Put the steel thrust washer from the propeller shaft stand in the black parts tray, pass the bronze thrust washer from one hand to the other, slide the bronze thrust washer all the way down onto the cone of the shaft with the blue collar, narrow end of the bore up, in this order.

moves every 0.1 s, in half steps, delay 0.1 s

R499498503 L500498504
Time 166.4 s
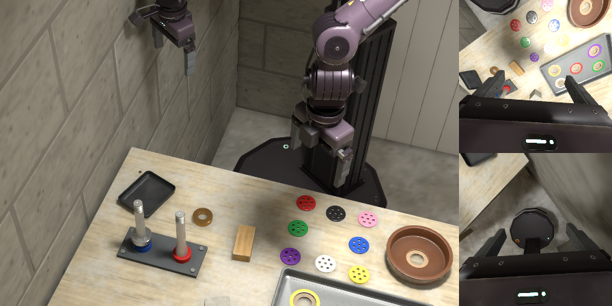C547 R473792590500600500438500578110e521757664 L546771493500600500562500422110e599653520

R503498501498500501500 L501500502498504504500
R510500497498498504497 L500506500496510509500
R519500489497494507500 L499514498491520517500
R525498480495492510497 L498522497485532525500
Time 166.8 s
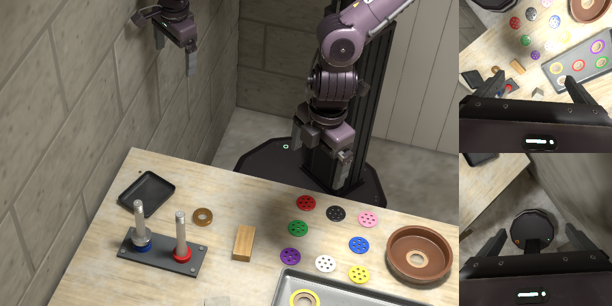C547 R474792589498600499437499578107e521758665 L546773493495600498558501418110e602654520

R532498472493492516500 L500526496477540532500
R543498463492488519495 L499528494472544535500
R550498456492486521500 L497528495470544535500e568540513
R553498452491484524496 L497530495466542532500
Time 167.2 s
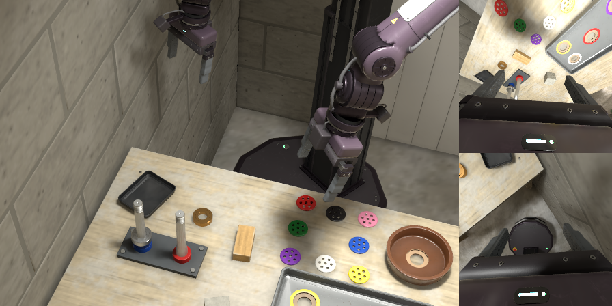C547 R482791582486599494431495572099e516758669 L546779491469594487530497405110e617661521

R554498451491484524500 L496526493462540530500
R556498450491484524496 L494524494459540529500
R556498450492484526500 L492520495456538529500
R557498452492484526497 L491518496455536530500
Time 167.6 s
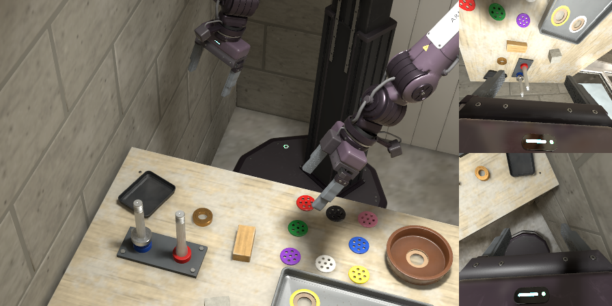C547 R495791570468594486425484564091e502755667 L544785489443579476503473404110e627669523

R556496453494486525500 L488512496451532527500
R554494454496488524500 L487508498449530524497
R545494462496488521500 L474506499450526507500
R535496472498490515497 L453506503453522484494
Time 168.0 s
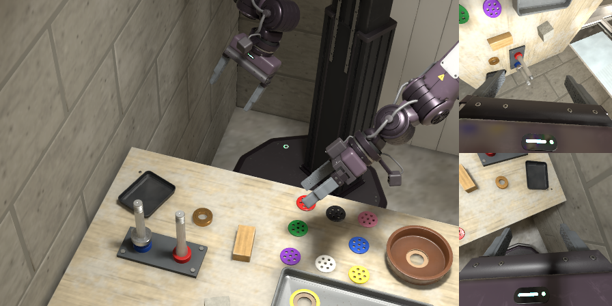C547 R507791558451584477423470557088e491747650 L540789488424555466487436424110e638691529

R524498481497494511500 L427496507454520470500
R514498489497496507500 L410482510454520462497
R509498495499498503500 L404474511456520459500
L404472511457522456496
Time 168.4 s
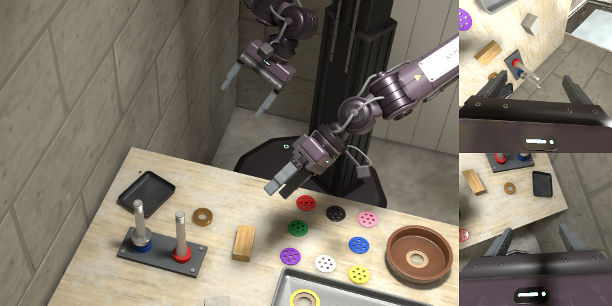C547 R511791555447581475423466555085e491745645 L524787488432560458463422450101e638706533

L404472511460524456500
L404470511462526455497
L402470512463526454500
L404470511465526453497
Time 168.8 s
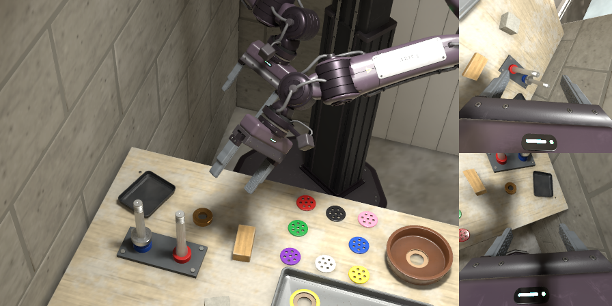C547 R511791554447581475423466554085e492745644 L503781491445567450431430483094e623723532

L402470512468526451500
L402470512471526452497
L404470511473528451500
L406470510476528452500
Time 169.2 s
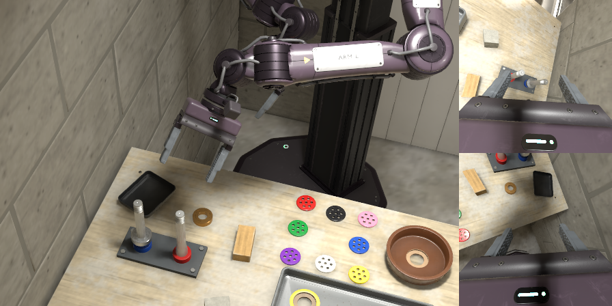C547 R511791555447581475423466554085e492745644 L481776493459572444410460514088e595730530

L416472511479526457500
L432476511483522464497
L450480509488516472500
L467486508493510481500
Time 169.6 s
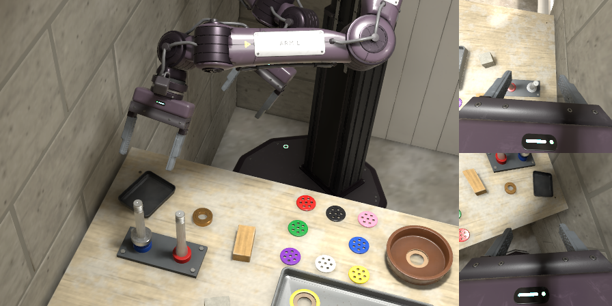C547 R511791555447581475423466554085e492745644 L463771494472574439406493535085e568726531

L483492506497506490500
hold
L501498502500500500500
hold
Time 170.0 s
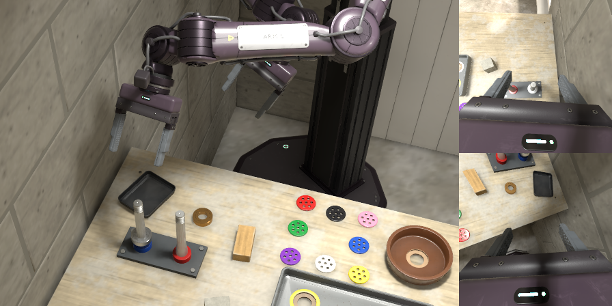C547 R511791555447581475423466554085e492745644 L460770495474574438408500538085e561723533

R499498503
L499496505
hold
R501498506
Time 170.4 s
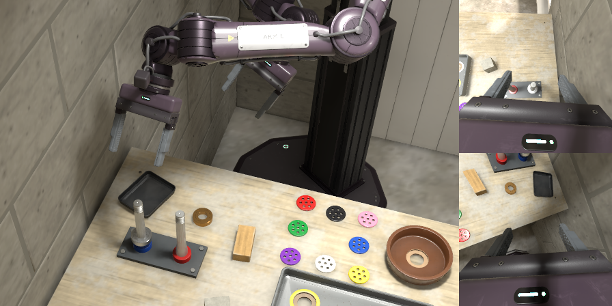C547 R511791554447581475423466554085e492745644 L460769495474574438408500538085e561723533

hold
R500498504
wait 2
L502500503
R499506503e500506500 L502506503e496504500
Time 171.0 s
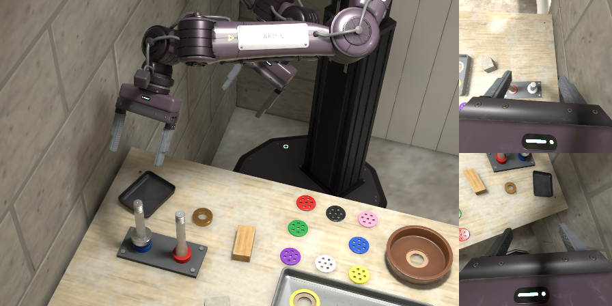C547 R511791555447581475423466554085e492745645 L460769495474574438408500538085e561723533

R500518504e500518500 L502516503e496516500
R500530504e500530500 L499528503e494530501
R501538502e499538498 L499538503e494536501
R498548501e501540497 L500548504e496540500
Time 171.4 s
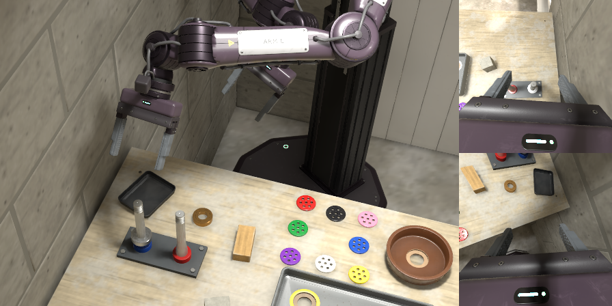C547 R511795555447581475423466554085e492748645 L460774495474574438408500538085e561727533

R499548503e502540499 L502546503e497538499
R502540503e500540500 L502540503e496536500
R502538503e500540500 L502536503e496538500
R499538503e500540500 L500538504e496538500
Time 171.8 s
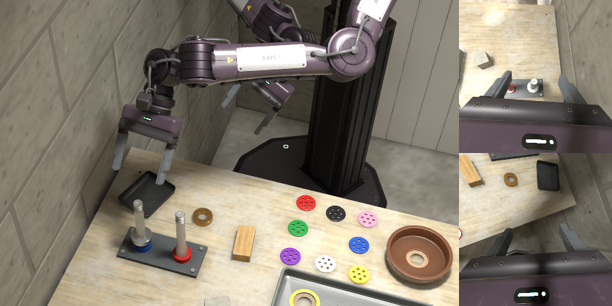C547 R511806555447581475423466554085e492760645 L460785495474574438408500538085e561739533

R499540503e502540499 L499538503e494538501
R499540503e502540499 L499538503e496538500
R499536503e500540500 L502536503e496538500
R501538502e500540500 L502538503e496538500
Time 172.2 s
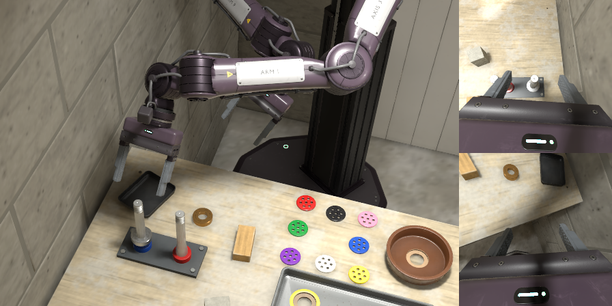C547 R511814555447581475423466554085e492766644 L460793495474574438408500538085e561745533

R502538503e502540499 L501536502e496538500
R500538504e502540499 L501536502e496538500
R499536503e500540500 L500536504e496536500
R499538503e500540500 L500538504e496538500
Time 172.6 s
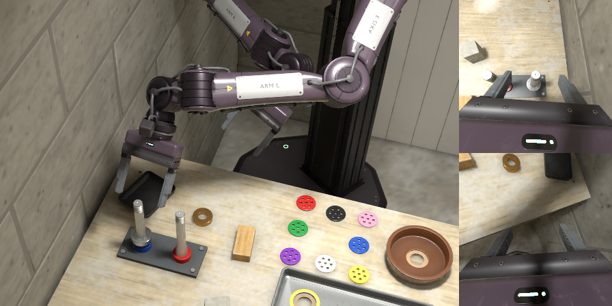C547 R511823555447581475423466554085e492775645 L460802495474574438408500538085e561754533

R501536502e500540500 L499534503e496538500
R501528502e502540499 L502528503e496538500
R499516503e502530499 L502516503e496528500
Re500514500
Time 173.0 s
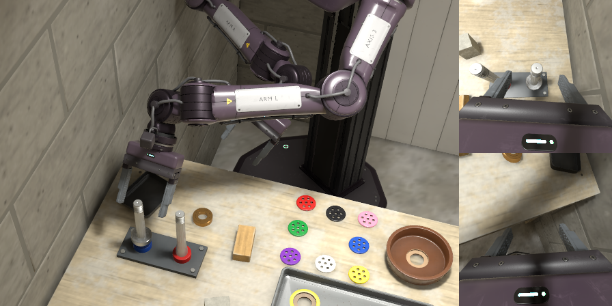C547 R511831555447581475423466554085e492784645 L460810495474574438408500538085e561763533

hold
R502500503
hold
hold
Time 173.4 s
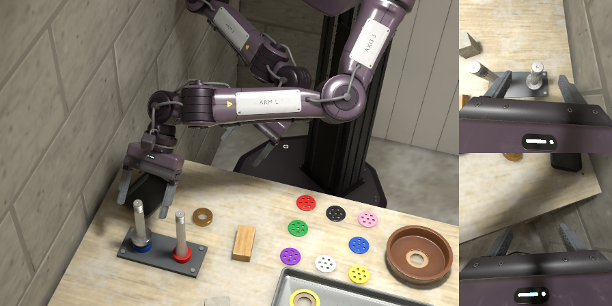C547 R511831555447581475423466554085e492786645 L460810495474574438408500538085e561765533

L499510498500500500495
L498526497500500500484
L498548492
L496562489500500500479
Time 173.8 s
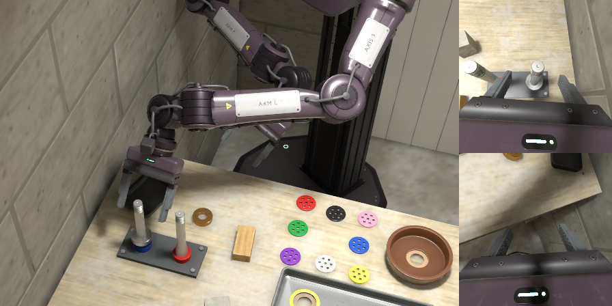C547 R511832555447581475423466554085e492786645 L460814494475575438408500538085e560764533

L496558489
L497544495
L500534500
L502524503
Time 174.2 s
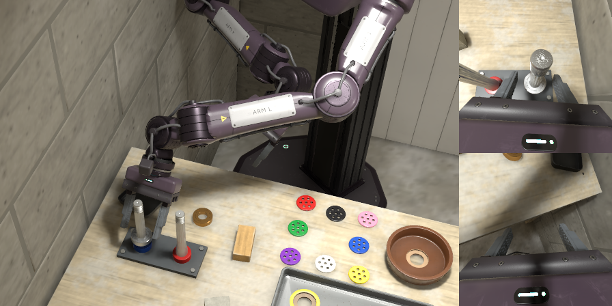C547 R511832555447581475423466554085e492786645 L458827491475575438407500538064e558764534

L502512503
hold
hold
L500498504498500501466
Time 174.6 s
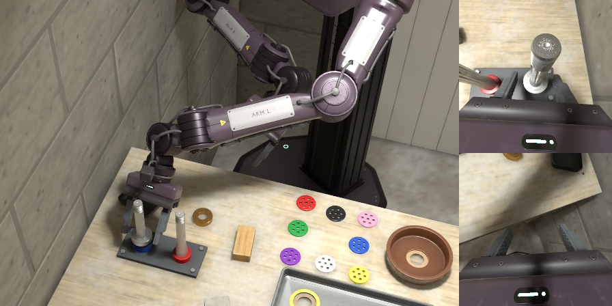C547 R511832555447581475423466554085e492786645 L458830491475575438408500538064e558765534

hold
L501498502
hold
hold
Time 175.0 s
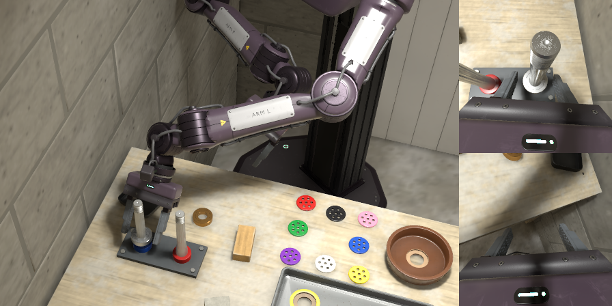C547 R511832555447581475423466554085e492786645 L458830491474574438408500538062e558765534

hold
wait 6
L503496505
hold
hold
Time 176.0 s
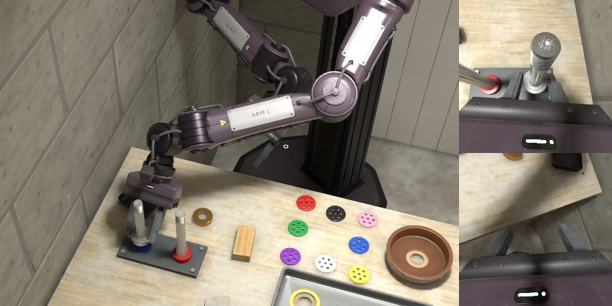C547 R511832555447581475423466554085e492786645 L458830491474574438408500538044e558765534

L501496506
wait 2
L501486506
L503474505
L503460505
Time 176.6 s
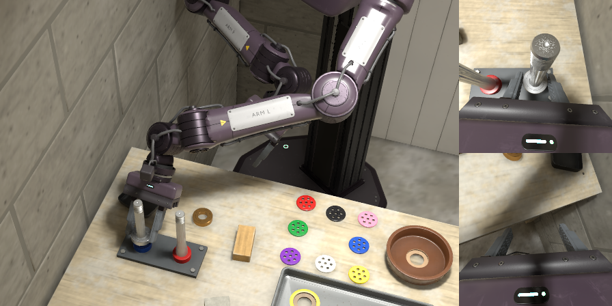C547 R511832555447581475423466554085e492786645 L458829491474574438407500538044e558764534

L502446503
L500428504
L500416504
L500412504
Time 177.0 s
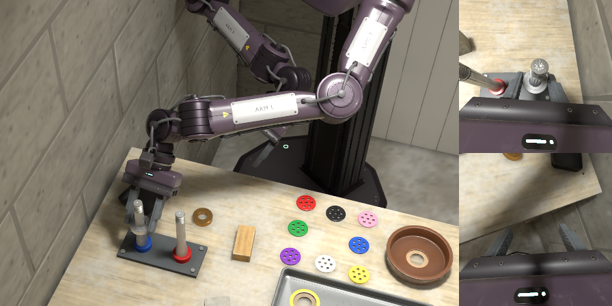C547 R511832555447581475423466554085e492786645 L458818491474574438408499538044e560763532

L501410506501500497500
L501412513
L501420525500502500500
L500452554502516499500
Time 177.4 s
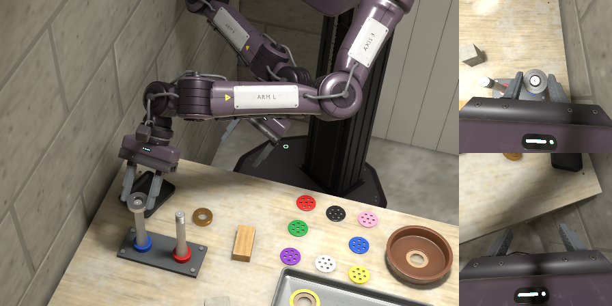C547 R511832555447581475423466554085e492786645 L458799492474574438408500538044e558762533

L498490583502532499500
L498518597502540499500
L498530597502544499500
L497542593500546500500e544512488
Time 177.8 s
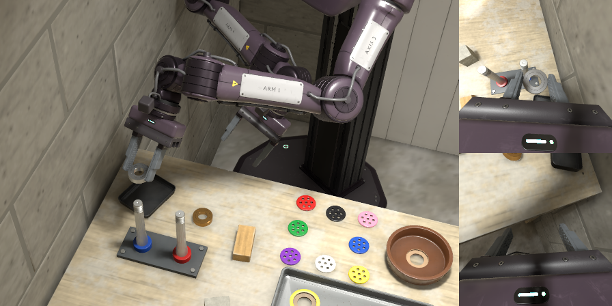C547 R511832555447581475423466554085e492786645 L458795507463575445417500556044e560768535

L497552584498546501500e549504480
L499562564498530501500
L501572544501514502500
L499578526
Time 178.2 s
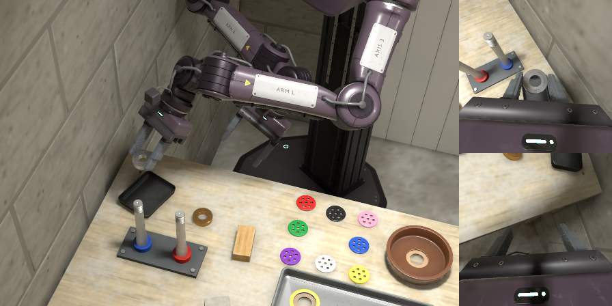C547 R512832555447581475423466554085e492786645 L458806524448575458437501578044e569769532

L500580512
L500578504
L502572503
L501554502
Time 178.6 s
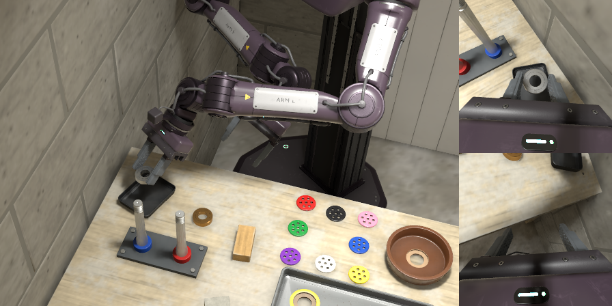C547 R511832555447581475423466554085e492786645 L457824527447575460439500579044e572769531

L501534502
L502514503
hold
hold
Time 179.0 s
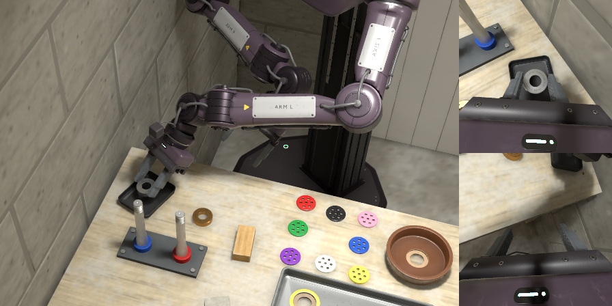C547 R511832555447581475423466554085e492786645 L457832527447575460439500579044e571770532

hold
L499502503
L498508504
L498510504
L501510502
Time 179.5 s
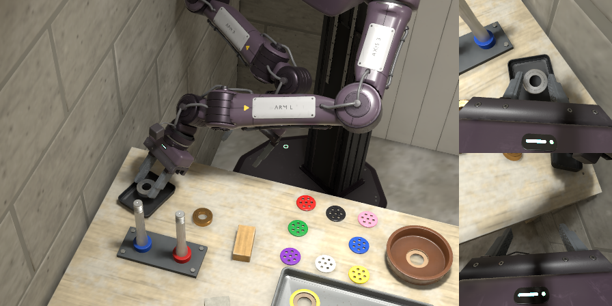C547 R511832555447581475423466554085e492786645 L457834528447575460439500579044e571770532

L501510502
L502510503
L502508503
L501508502498500501510
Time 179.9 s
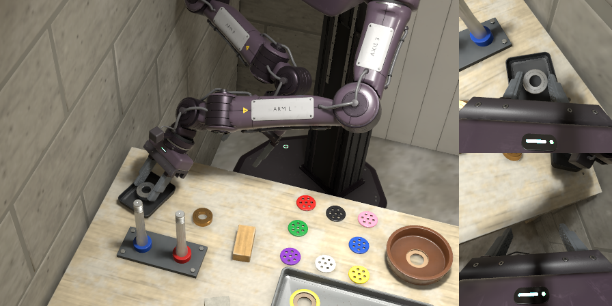C547 R511832555447581475423466554085e492786645 L457836528447575460439500579044e571770532

L499504503498500501509
hold
hold
L501498502
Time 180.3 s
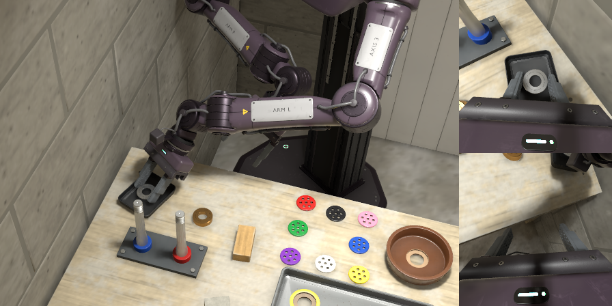C547 R511832555447581475423466554085e492786645 L457838528447574459439500579044e570770532

hold
hold
hold
L502486503
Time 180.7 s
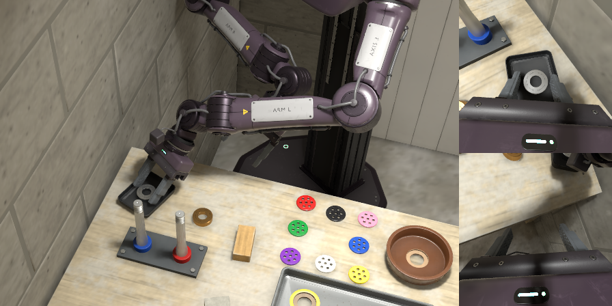C547 R511832555447581475423466554085e492786645 L457838528447574459439500579053e570770532

L502470503
L503448501
L509432499500502500500
L526430493498514501500
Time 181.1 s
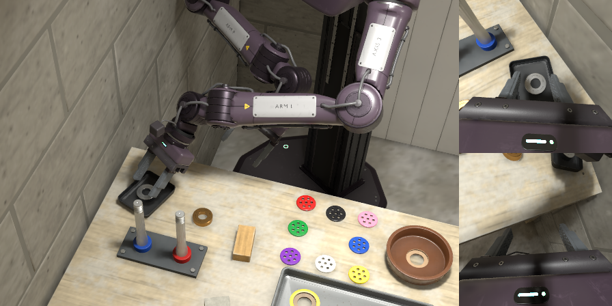C547 R511832555447581475423466554085e492786645 L458828527446574460440500580053e573769531

L547436486495526503500
R501498502 L565440480492536507500
R500498500498498501500 L575442478493540509503
R499498491498494501500 L580444478492542510500
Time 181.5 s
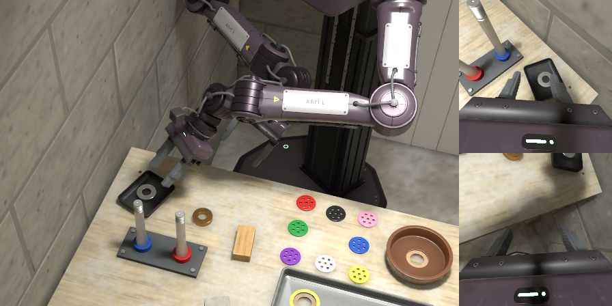C547 R511832555447581475423466554085e492786645 L469816524436570469457501590053e586763524

R498496480497490499500 L581444479488542512500
R494494459493482500500 L581444479487540513500
R492492437490474499497 L581442479487540513500
R491490415487464501500 L580442478486540515500
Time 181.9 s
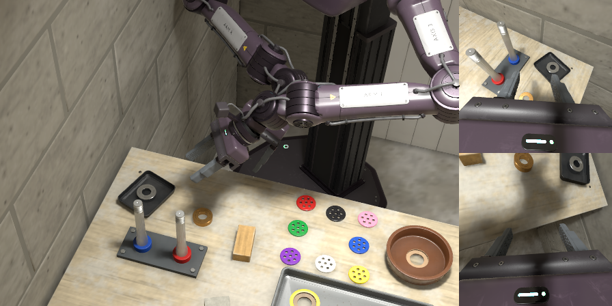C547 R511831548450580466418468547085e490784643 L487804518423562485486507599056e612748520

R491488400482458501500e475456459 L580442478487538517500
R490486394480456502496 L582442477485536518500
R487486396482456501497 L583442478484536519503
R474488411487458494500 L583442478483536522500
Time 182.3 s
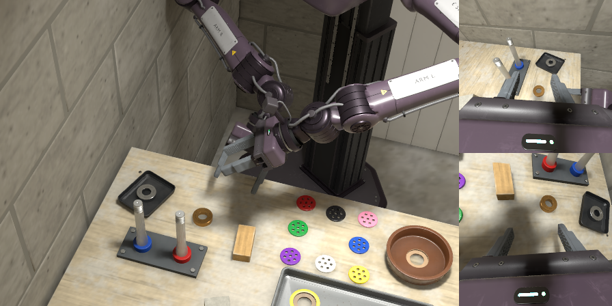C547 R508829525462573444407470524079e486776635 L505791513414551501512518598056e632730525

R459492431496464486497 L581442479485534521500
R442498458510472473500e495480484 L570448481486528520500
R437506484522480463500e502474473 L556460485487522517500
R446514500522486466500 L540472490491516512500
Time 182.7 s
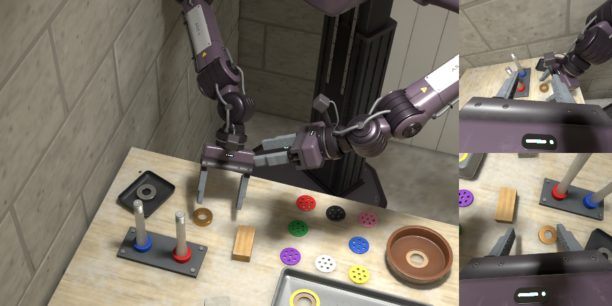C547 R498828512487578439401484500076e483770631 L521780508409539516530532590059e642715533

R464520503516492476500 L526480493495510510500
R483522503509496488500 L515488498
R496522505
R500514504
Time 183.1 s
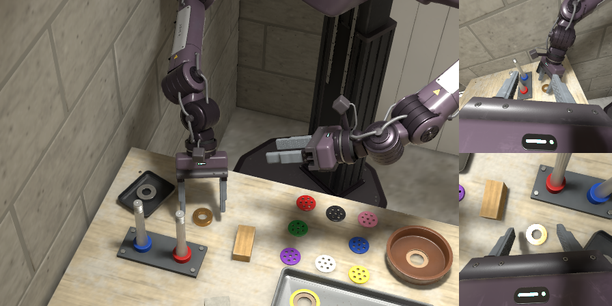C547 R491833512504585447400500494076e485765625 L526776506409535521534537586059e644712536

hold
hold
hold
hold
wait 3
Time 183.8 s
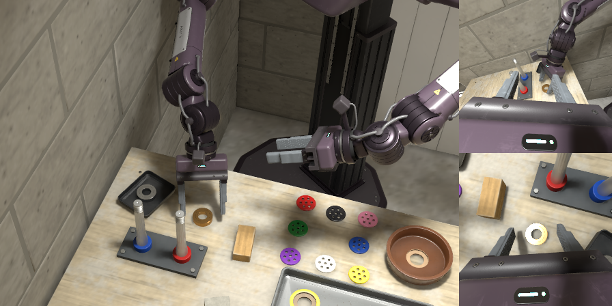C547 R491835512503585447400500494076e486766625 L526776507408535521534537587059e644712536

hold
R500504504500500500494
R499510503500500500491
R499512503
R500512504500500500488
R502512503
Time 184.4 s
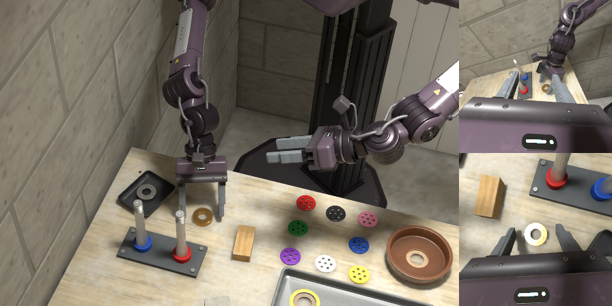C547 R491837512503585447400500494067e486766624 L526776507408535521534537587059e644712536

R502510503
hold
R500500504
R499498503500500500466
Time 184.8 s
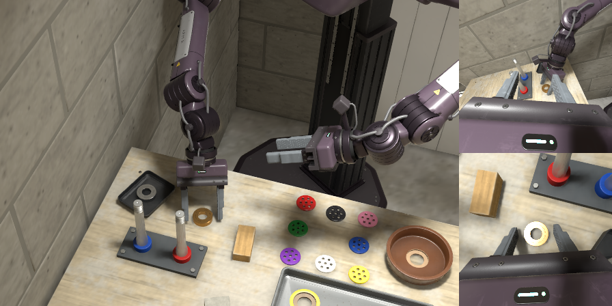C547 R491839512503585447400500494064e487766624 L526776507408535521534537587059e644712536

hold
hold
hold
R500496504
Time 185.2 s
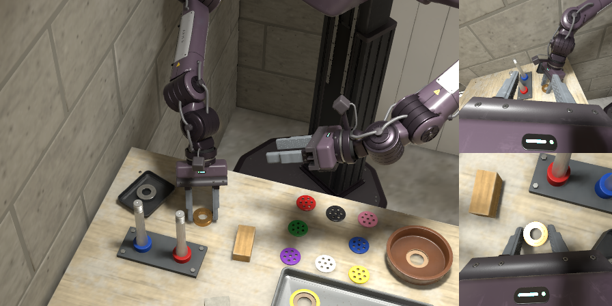C547 R491839512503585447400500494044e488766624 L526776507408535521534537587059e644712536

R500490504
R500482504
R499472503
R499466503
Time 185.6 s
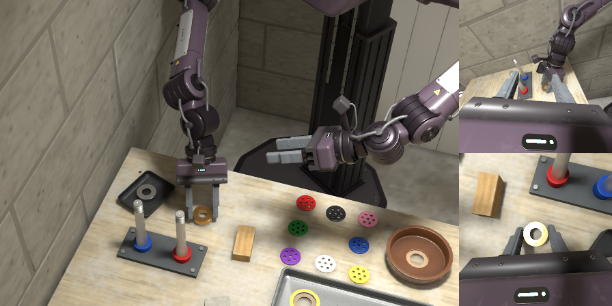C547 R491837512503585447400500494044e487766624 L526776506408535521534537587059e644712536

R502468503
R502478503
R502488503
hold
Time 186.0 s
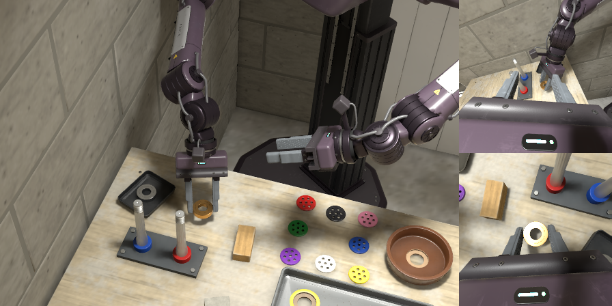C547 R491832512503585447400500494044e485765625 L526776507408535521534537587059e644712536

hold
R500484504 L498506504501502497500
R503472505499502498500 L494518506503502493500
R515470510497516488500 L488534512509502488500
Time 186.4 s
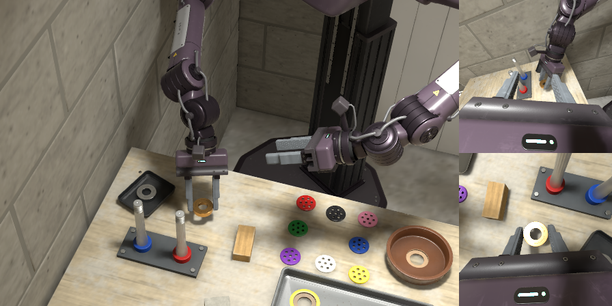C547 R491830512503585447400500494044e485765625 L526778507409536522535536586059e644712535

R529474513496534477500 L483550515512504481500
R538474517496544470500 L479568515513506476500
R539474518496546465500 L475582517516504472500
R538478517496544465500 L474586518516504469500
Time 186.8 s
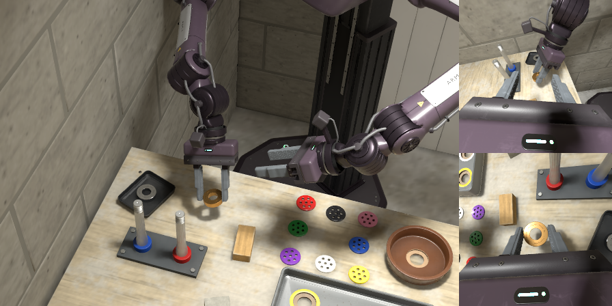C547 R498824514504583444404519520044e485771630 L521791509416547529542522588059e639719530

R535480516496540470500e521530520 L476584519515504467500
R526484512497528479500 L480572517513502471500
R515490510499516487500 L483556515509502476500
R509494507500508493500 L490538511506500483500
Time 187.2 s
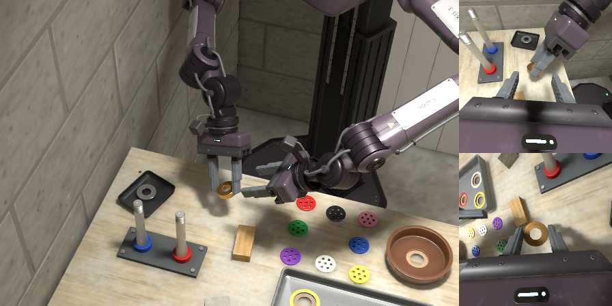C547 R504821517505580441418537543044e490778635 L516808512429560536547502588059e629734524

L495522508503500489500
L499510505501500495500
hold
hold
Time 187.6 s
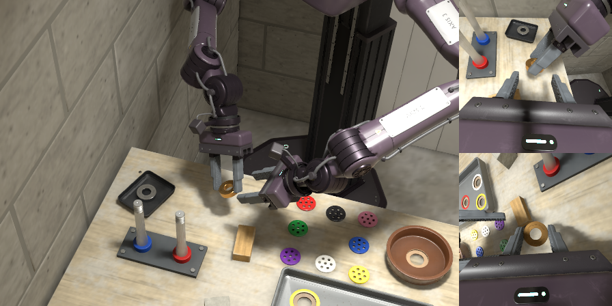C547 R505820517506580441419539545044e491779635 L515813513433564538547496588059e624739522

L494504506
L485512509
L474522515
R499498503 L467526520500500500500
L470526520
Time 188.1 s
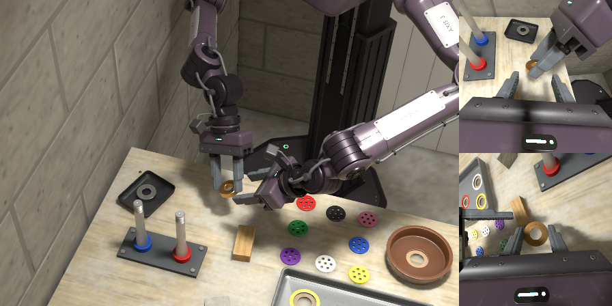C547 R505820517506580441419539544044e491779635 L512816515433564538547496588059e621742522

L475522517
L483518515
L487512513
hold
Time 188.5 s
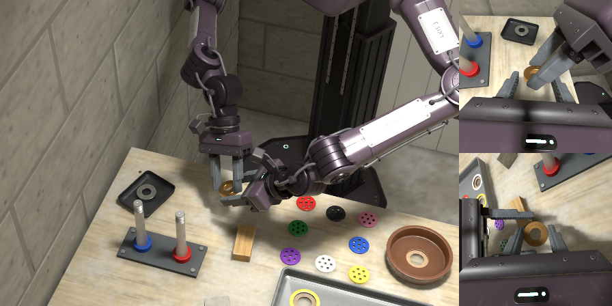C547 R505821517506580441419539544044e491779635 L506822518433564538547496588059e616747521

L498500504
hold
L501498502500500500471
hold
hold
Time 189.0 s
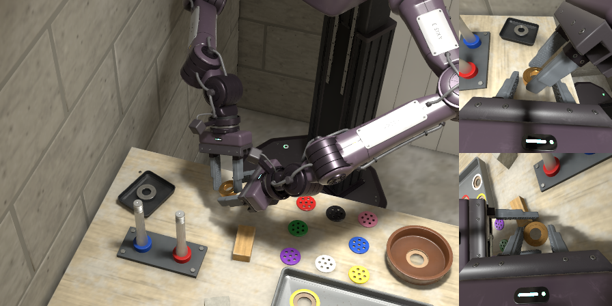C547 R505821517506580441419539544044e491779635 L505822518433564538547496588059e616748521

hold
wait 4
R502498503500500500511
hold
hold
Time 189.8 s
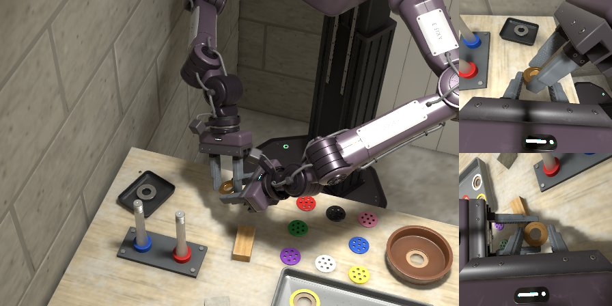C547 R505821517506580441419539545044e491779635 L505822518433564539547496588044e616748521

hold
hold
R499498503 L500496504
R500492507
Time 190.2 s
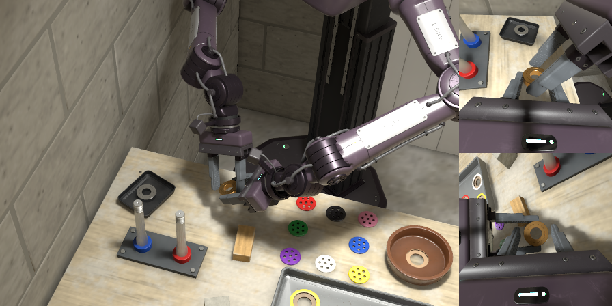C547 R505821517506580441419539545055e491779635 L505822518434564538547496588044e616748521

R499484514
R497472525
R494460536
R488456547500508500503
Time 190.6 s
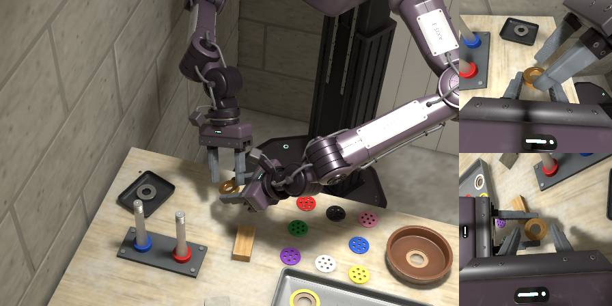C547 R504816520506580441419539545055e490780637 L505822518433564539547496588044e616747521

R478466557504524500500
R467474569509538499507 L497494502500496500500
R458476581509548499500 L489490497498492501500
R451478593507554500504 L479480492496484505500
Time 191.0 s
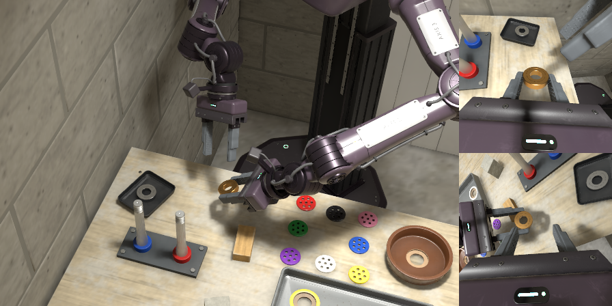C547 R498809533494582444430537562062e493785643 L504822518433564537545496589044e616747521

R448480596505556501500 L464470487495472508500
R455480588504552502503 L450458479495462510500
R462482572504544502500e530516522 L437448473494452513500
R470486555501534502500e517510513 L429442468494446517500
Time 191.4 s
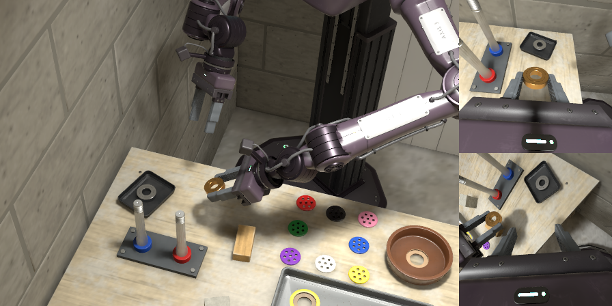C547 R488805552473584453459534584069e503793653 L495815514423561518523501597044e618747522

R479490536499522503500 L428440466495444519500
R489496521501512502500 L428438466495446522500
R496498509 L428438466494446525500
R500498504500502500500 L429448463495446526500
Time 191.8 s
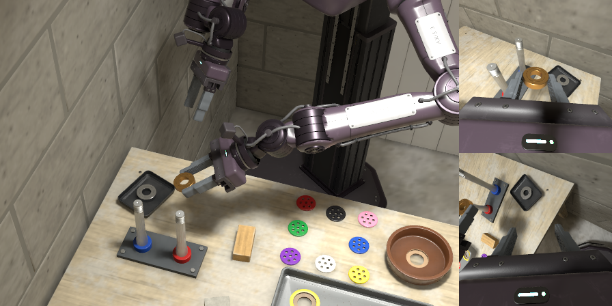C547 R484803559466584458471534590069e506795656 L479802506414548482482505598044e615753523

L426464458496448524500e421560512
L430482458495454519500
L440492462495460515500
L456500473496470512500
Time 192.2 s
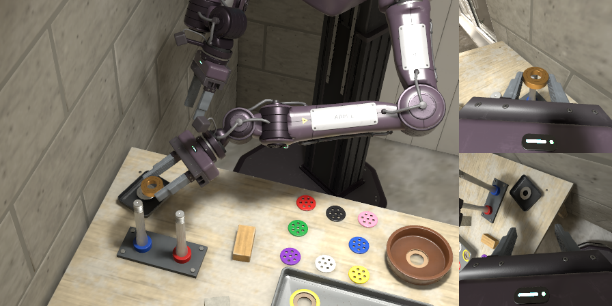C547 R484803559465584458472534590069e506795656 L462796495422533447444501583044e595767526

L472500484497482507500
L486498492498490504500
hold
hold
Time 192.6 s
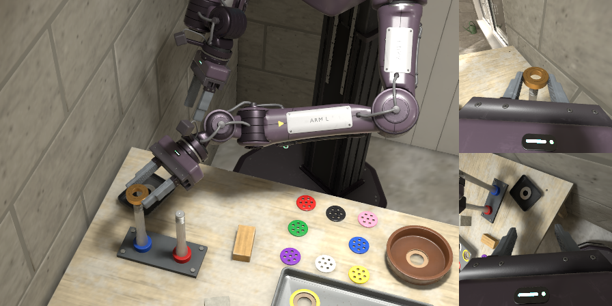C547 R485803559465584458472534590069e506795656 L458796493426530439436500577044e589770528

hold
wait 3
R499500503
hold
hold
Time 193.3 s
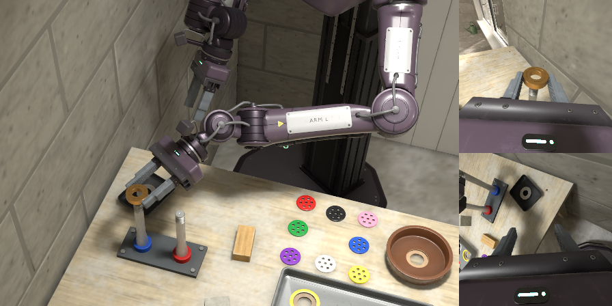C547 R484803559465584458472534590069e506795656 L458796493426529439437500577044e588770528

hold
L501510502
L501522502
L500526504
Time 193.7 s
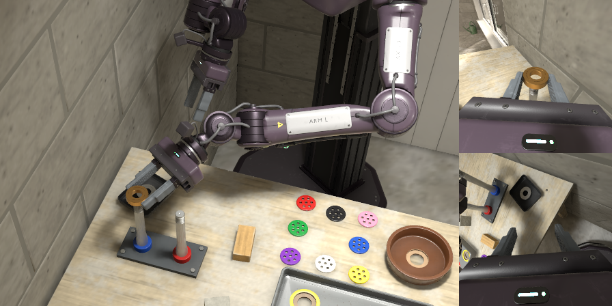C547 R484803559465584458472534590069e505795656 L458799492426529439437500577044e588771529

L500526504
L502528503
L501530502
L501546502
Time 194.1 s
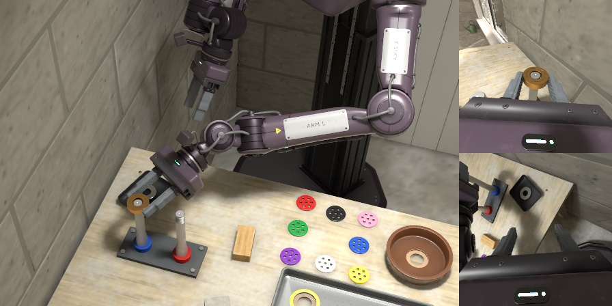C547 R484803559465584458472534590069e505795656 L458805492426529439437500577044e587772530

L500562504
L502570503
L502570503
L502562503
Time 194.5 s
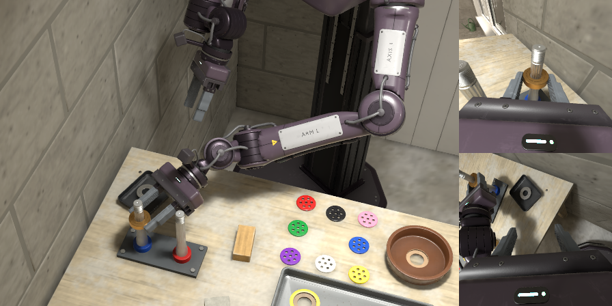C547 R484803559465584458472534590069e505795656 L458819492426529440437500577044e584775533

L502548503
L500536504
L499526503
L501516502
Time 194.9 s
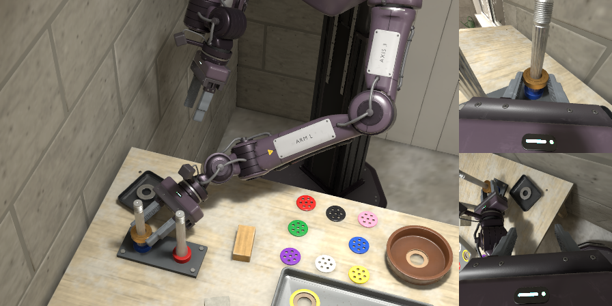C547 R484803559465584458472534590069e506795656 L458830492426529439437500577044e580779537

L502510503
L500506504
hold
hold
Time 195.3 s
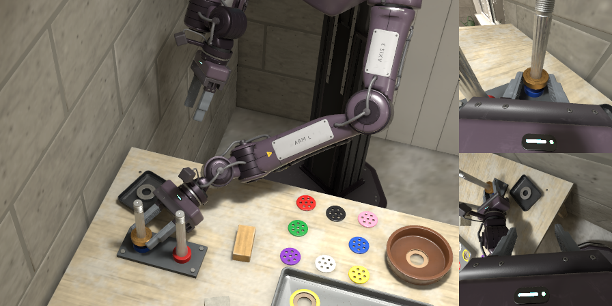C547 R485803559465584458472534590069e505795656 L458831492426529439436500577044e579779539

L499498503500500500500
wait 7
L499498503500500500518
hold
hold
hold
hold
hold
hold
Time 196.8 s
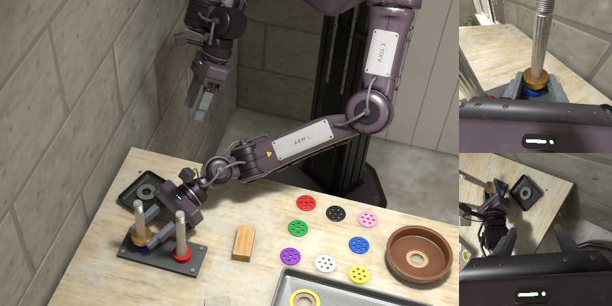C547 R484803559465584458472534590069e505795656 L458831492426529439436499577044e579779539

hold
hold
hold
hold
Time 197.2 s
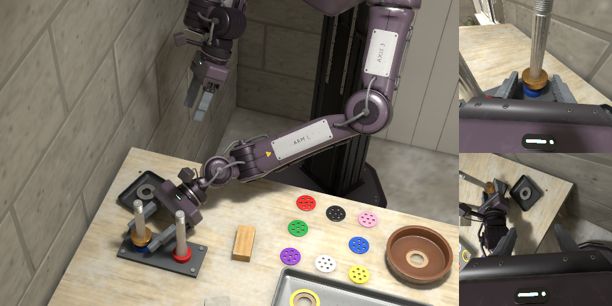C547 R484803559465584458472534590069e505795656 L458831492426529439436499577062e579779539

L506494506
L512490512499500498500
L520480518
L526468524500500500508
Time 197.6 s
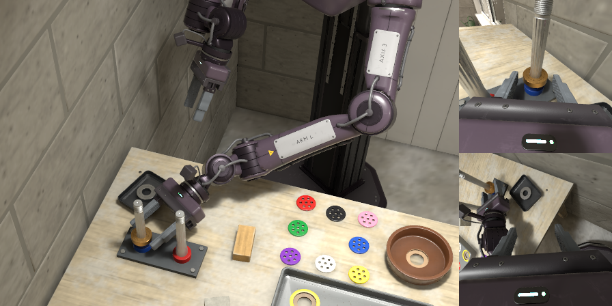C547 R484803559465584458472534590069e505795656 L460830494426529439436500577062e581779538

L531452528
L535438530500500500515
L535436530
L532436530498500501503
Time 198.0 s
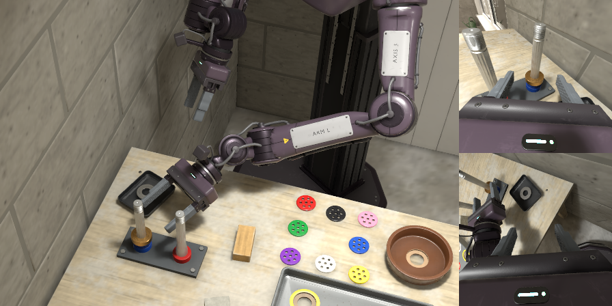C547 R484803559465584458472534590069e505795656 L467819499426530439436500577077e590776534

L526448524
L516466516500500500500
L508482509
hold
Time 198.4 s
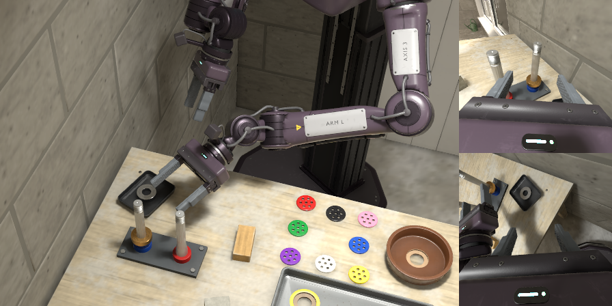C547 R484803559465584458472534590069e505795656 L472810504426529439437500577080e598773531

L501498502
hold
hold
hold
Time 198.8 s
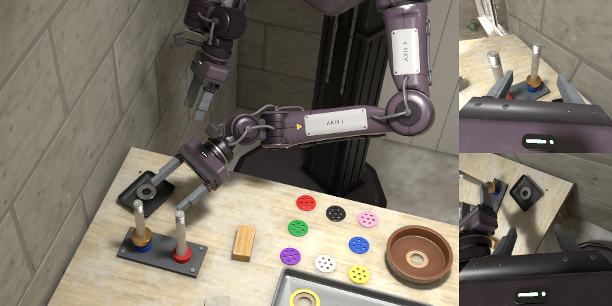C547 R484803559465584458472534590069e505795656 L472810504426529439437500577080e598773531

hold
hold
hold
hold
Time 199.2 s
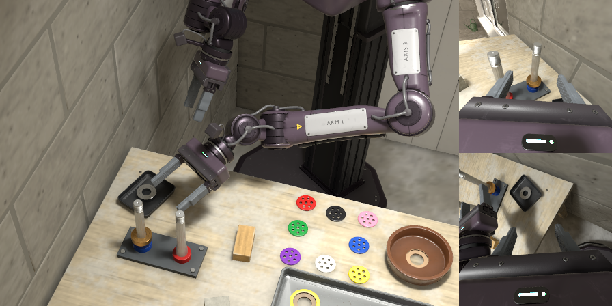C547 R484803559465584458472534590069e505795656 L472810503426529439437500577080e598773531

done
